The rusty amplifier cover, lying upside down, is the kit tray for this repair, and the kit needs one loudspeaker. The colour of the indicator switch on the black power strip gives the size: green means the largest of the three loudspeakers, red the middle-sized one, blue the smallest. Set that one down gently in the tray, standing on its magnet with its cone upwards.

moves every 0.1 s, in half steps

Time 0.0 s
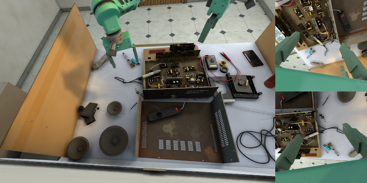C559 R475630364510599492402509485104e491593457 L564605374489599498441492419104e611575454

hold
B500500504
B500499515
B499497530
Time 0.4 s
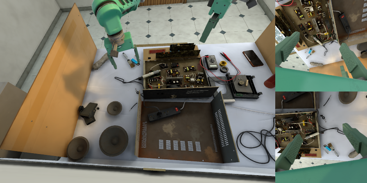C559 R477630361511599492402509482104e490593456 L566605375489599498444492418104e610575456

B499495545
B499494557
B499494565
B499494570
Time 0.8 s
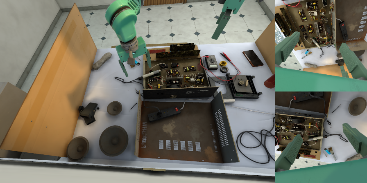C559 R492630351512599494407509466104e489593447 L577604379489599496459492409104e607575466

B499493573
B499493572
B499493566
B499494558
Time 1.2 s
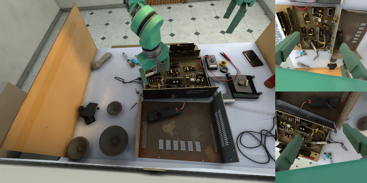C559 R512630341512599497416509447104e489593434 L590604387490599494479492403104e601575478

B499496547
B499497534
B499498519
hold
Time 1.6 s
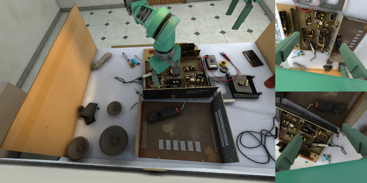C559 R521630339513599498421509440104e491593428 L594605391491599493488492401104e597575484

hold
hold
hold
hold
R465504484493500508494
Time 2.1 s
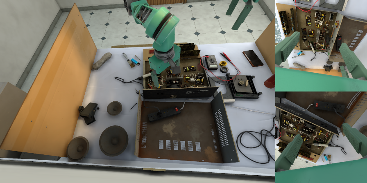C559 R521630339513599498421509440104e490593428 L594605391491599493487492401104e597575484

R427508465483498515486
R398512452476498523500
R389512447473496527478
R383512444474496528500
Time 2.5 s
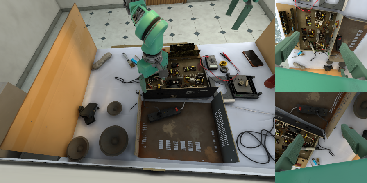C559 R504632331499599484422490439092e490594431 L594605391491599493487492401104e597575484

R381512443474496528482
R381510445474498528500
R382510446472496529492
R381508445472496529500
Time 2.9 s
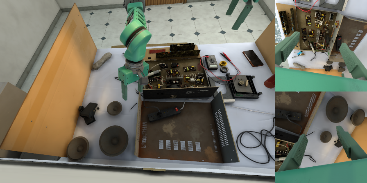C559 R480634320482593467428465441070e490595433 L594605391491599493487492401104e597575484

R381506445475496530489
R381504445475496530500
R382504446475496530489
R383506448476498532500
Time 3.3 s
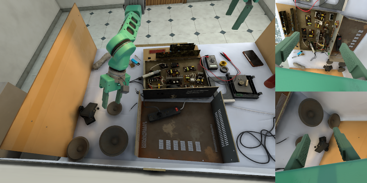C559 R459635310467582453437444446058e490597433 L594604391491599493487492401104e597575484

R383504448477498531492
R385502447477496531500
R383502448477496531500
R387502451477496531500
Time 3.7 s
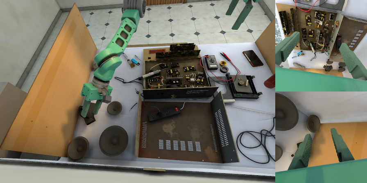C559 R433636299451564440454423456046e489598428 L594605391491599493487492401104e597575484

R392502453478498528500
R405500460481498525500
R422500467484498521500
R453500481491498513500
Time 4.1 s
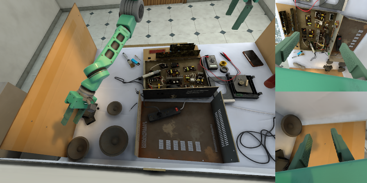C559 R413636291443546432469411466046e485598421 L594604391491599493487492401104e597575484

hold
hold
hold
R499502498 L500502500
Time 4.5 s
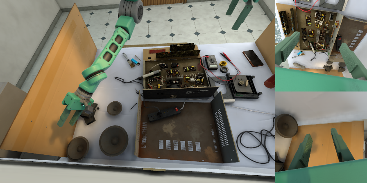C559 R411636290442544431472410467046e485598420 L594605391491599493487492401104e597575484

R499512498e500512500 L500512500e500512500
R500524500e500526500 L500524500e500526500
R501538502e501540502 L500538500e500538500
R500548500e500546500 L500548500e500546500
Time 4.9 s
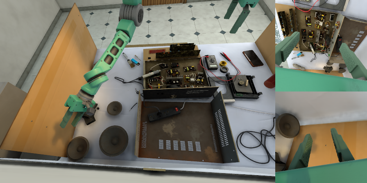C559 R411642290442544431472410467046e484603420 L594610391491599493487492401104e597579484

R499558498e499550498 L500560500e499554503
R500556500e500550500 L500558500e501554502
R500552500e500548500 L500552500e500550500
R502548499e500548500 L500546500e500546500
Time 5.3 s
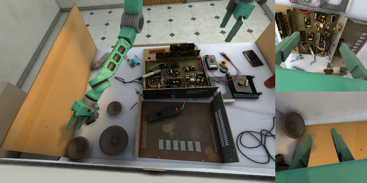C559 R411653290442544431472410467046e484612420 L594622391491599493487492401104e597590484

R500548500e500548500 L500546500e500548500
R500548500e500548500 L500548500e500548500
R500548500e501548502 L500546500e500548500
R500548500e500548500 L500548500e500548500
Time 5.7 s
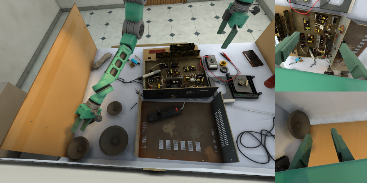C559 R411663290442544431472410467046e484622420 L594631391491599493487492401104e597600484

R500546500e501548502 L500546500e500548500
R500548500e501548502 L500548500e500548500
R500546500e501548502 L500546500e500546500
R500544500e501546502 L500544500e500546500
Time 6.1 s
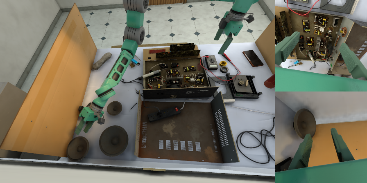C559 R411673290442544431472410467046e484632420 L594641391491599493487492401104e597609484

R500536500e501546502 L500536500e499542498
R500524500e501536502 L500524500e501530497
hold
L500504500
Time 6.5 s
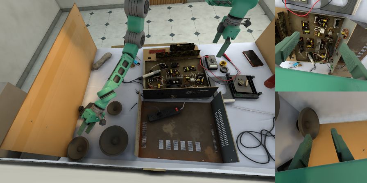C559 R411677290442544431472410467046e484639420 L594645391491599493487492401104e597615484

hold
hold
hold
R500502500
R497520499
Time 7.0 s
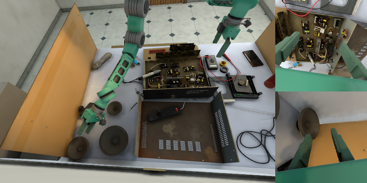C559 R411677290442544431472410467046e484639420 L594645391491599493487492401104e597615484

R493554495
R486584489
R480596483498500501500
R474584475
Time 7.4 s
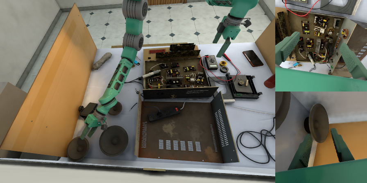C559 R408693287442543431472410467046e482639415 L594645391491599493487492401104e597615484

R469564464
R466540459
R470526461
R480518477
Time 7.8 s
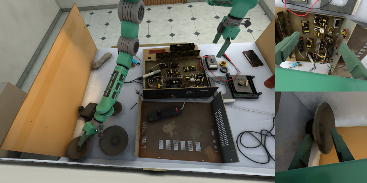C559 R401701280442543431472410467046e476635402 L594645391491599493487492401104e597615484

hold
hold
hold
R500500500500500500460
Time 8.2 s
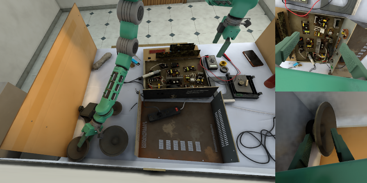C559 R401702279442543431472410467046e474634400 L594645391491599493487492401104e597615484

R499498498500500500460
R499500498500500500460
hold
R500500500500500500460
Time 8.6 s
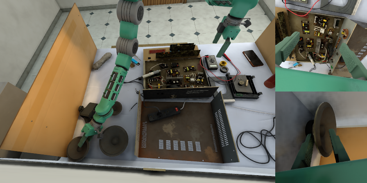C559 R401702279442543431472410467034e474634400 L594645391491599493487492401104e597615484

R500500500500500500462
hold
hold
hold
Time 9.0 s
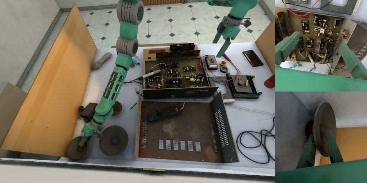C559 R401702279442543431472410467025e474634400 L594645391491599493487492401104e597615484

hold
R500492500
R501476502
R501454502
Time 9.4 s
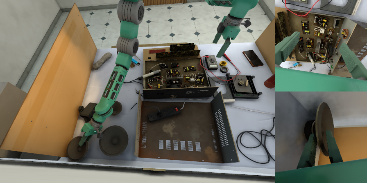C559 R401700279442543431472410467024e475634401 L594645391491599493487492401104e597615484

R504432503
R504418503
R504418505
R504438505
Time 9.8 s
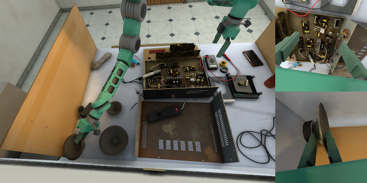C559 R402686280442544431471410467022e478635407 L594645391491599493487492401104e597615484

R501468502
hold
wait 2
R500498500
hold
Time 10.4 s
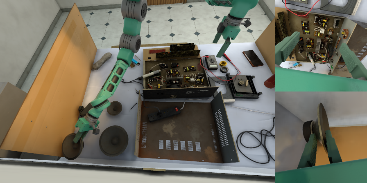C559 R402682281442544431472410467022e478635408 L594645391491599493487492401104e597615484

R518488500498502501500
R549470505498504501500
R581456507499508503500
R596450509499508503500
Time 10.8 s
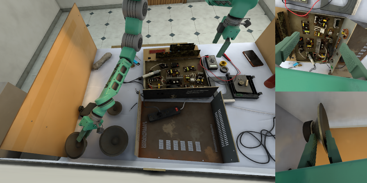C559 R411678282440543433471410468022e482637412 L594645391491599493487492401104e597615484

R599446507498510501500
R599446507500508500500
R599446507498508501500
R602448508498508501500
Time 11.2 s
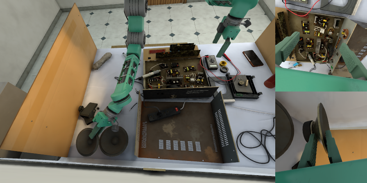C559 R431668283436543437469410470022e487637417 L594645391491599493487492401104e597615484

R602448508498510501500
R602446508500510500500
R602448508500510500500
R602450508498508501500
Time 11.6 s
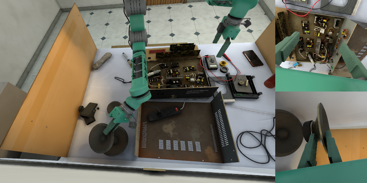C559 R451657285432543441467410472022e490637417 L594645391491599493487492401104e597615484

R604454507499508503500
R607458505501508502500
R610470506500510500500
R613484507498510501500
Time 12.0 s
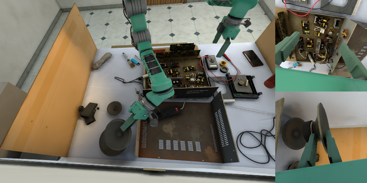C559 R469650287429543445466410474022e495635412 L594645391491599493487492401104e597615484

R612498510499510503500
R614500511501508502500
R612510510500508500500
R607526510500510500500
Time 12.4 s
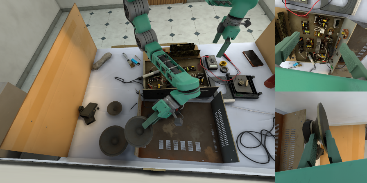C559 R495650289425543450464409477022e502632406 L594645391491599493487492401104e597615484

R589554510500508500500
R567578505500506500500
R538600504
R516608501
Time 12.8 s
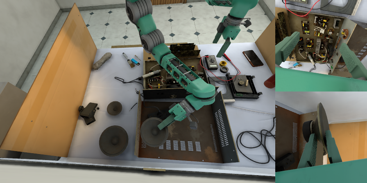C559 R509664290422543454463410478022e509630400 L594645391491599493487492401104e597615484

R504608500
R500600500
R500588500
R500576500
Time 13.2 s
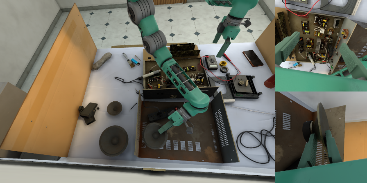C559 R509685290422543454463410478022e512629396 L594645391491599493487492401104e597615484

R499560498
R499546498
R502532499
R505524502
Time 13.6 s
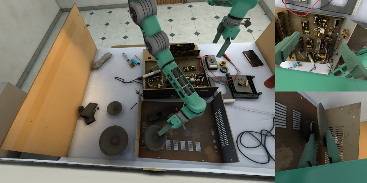C559 R509695290422543454463410478015e514626392 L594645391491599493487492401104e597615484

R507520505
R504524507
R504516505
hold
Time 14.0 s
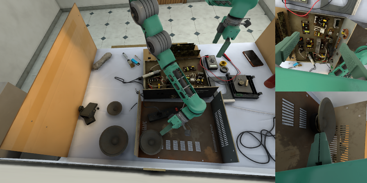C559 R510699291422542454464409478000e516625390 L594645391491599493487492401104e597615484

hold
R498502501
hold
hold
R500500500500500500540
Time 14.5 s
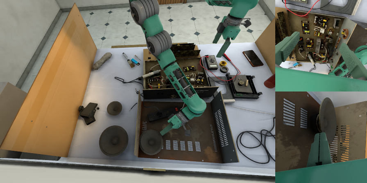C559 R511699291422543454463409478000e516625390 L594645391491599493487492401104e597615484

R500500500500500500540
R500500500500500500540
R500500500500500500540
R500500500500500500540
R500500500500500500539
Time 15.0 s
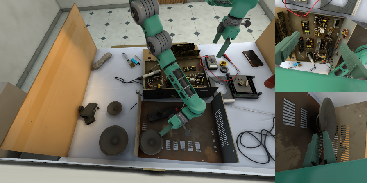C559 R511699291422543453463409478011e516625389 L594645391491599493487492401104e597615484

hold
hold
hold
hold
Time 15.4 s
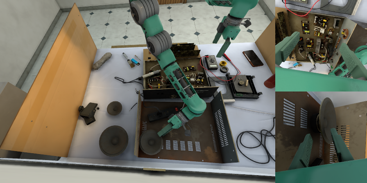C559 R511699291422543453463409478046e516625389 L594645391491599493487492401104e597615484

hold
R489500492
R478502482
R468506476500498500500
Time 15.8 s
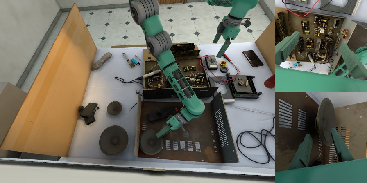C559 R509700290422543454464409478046e516624388 L594645391491599493487492401104e597615484

R469506473
R474508479500498500500
R481508485
R488506490
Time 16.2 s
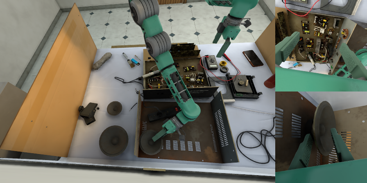C559 R503701285423542453464409478046e515622385 L594645391491599493487492401104e597615484

hold
hold
R501500502500500500460
R501500502500500500460
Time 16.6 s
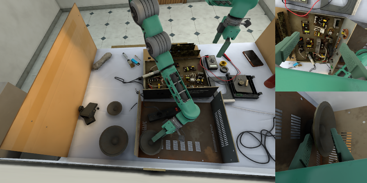C559 R503701285423542453464409478046e515622384 L594645391491599493487492401104e597615484

R500500500500500500460
hold
R500500500500500500460
R500500500500500500464
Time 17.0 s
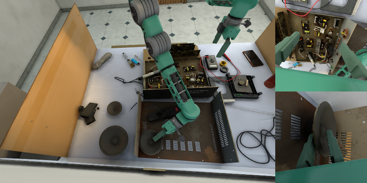C559 R503701285423542453464409478026e515622384 L594645391491599493487492401104e597615484

hold
R500500500
hold
R503490501
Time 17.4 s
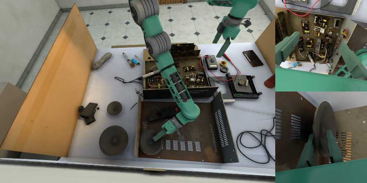C559 R503701285423542452464409478025e515622384 L594645391491599493487492401104e597615484

R506478504
R513466509
R520462514500502500500
R524466517
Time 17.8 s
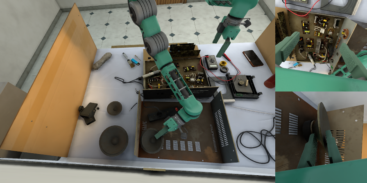C559 R506695287423543453463410478023e513626390 L594645391491599493487492401104e597615484

R526474516499502503500
R517484512
R509492505
hold
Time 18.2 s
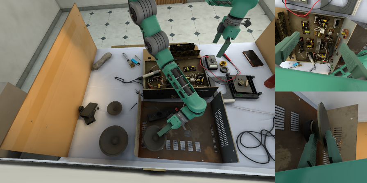C559 R509693289422543454464410478023e513627392 L594645391491599493487492401104e597615484

hold
hold
R501506502498500501500
R502512504
R504516505
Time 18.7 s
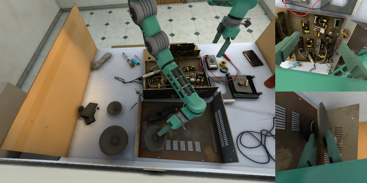C559 R509694290422542454464409478023e514627392 L594645391491599493487492401104e597615484

R505514502
R505512502
R506514504
R508514503
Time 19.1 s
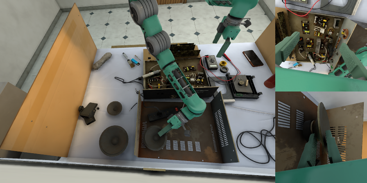C559 R510697290422542453464409479023e515625390 L594645391491599493487492401104e597615484

R506516504
R504516505
R503516505
R502512504
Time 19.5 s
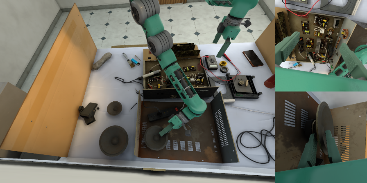C559 R511700291422541453464409479022e518623388 L594645391491599493487492401104e597615484

hold
R500504500
hold
hold
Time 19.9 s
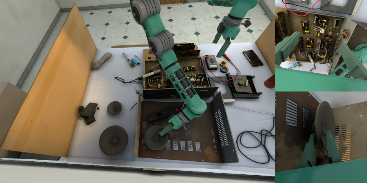C559 R511701291422541453464409479022e518622387 L594645391491599493487492401104e597615484

R498502501502500499524
hold
hold
hold
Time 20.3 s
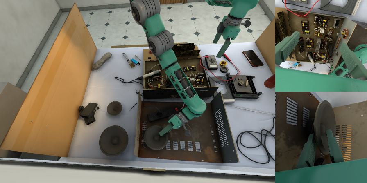C559 R511701291422542454464409478031e518623387 L594645391491599493487492401104e597615484

hold
hold
hold
hold
R514494506
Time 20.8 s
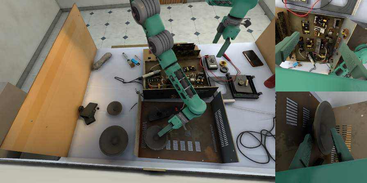C559 R511701291422542454464409478046e518623387 L594645391491599493487492401104e597615484

R537484520
R553460530
R550428529
R532404520
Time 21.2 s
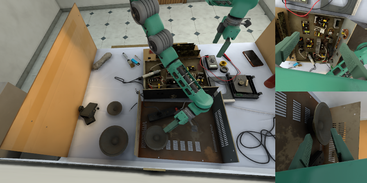C559 R519695295422542453464409478046e518626394 L595645391491599493487492401104e597615484

R514392511
R504394505500502500500
R500404500
R499432498
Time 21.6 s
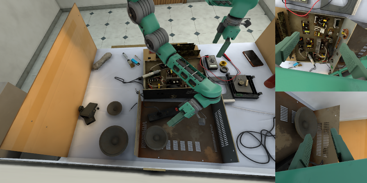C559 R522673297422543454463410478046e514628400 L594645391491599493487492401104e597615484

R499464498
hold
hold
hold
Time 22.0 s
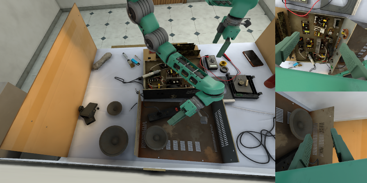C559 R522668297422542454463409478046e514628400 L594645391491599493487492401104e597615484

hold
hold
hold
hold
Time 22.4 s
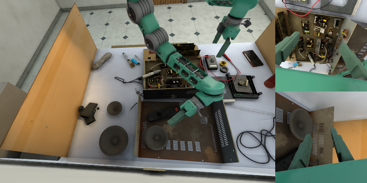C559 R522668297422542454464409478046e514628400 L594645391491599493487492401104e597615484

hold
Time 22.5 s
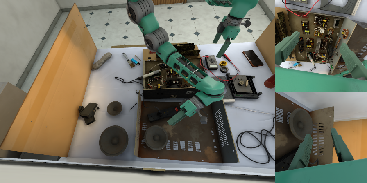C559 R522668297422542454464409478046e514628400 L594645391491599493487492401104e597615484

hold
hold
hold
hold
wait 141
done
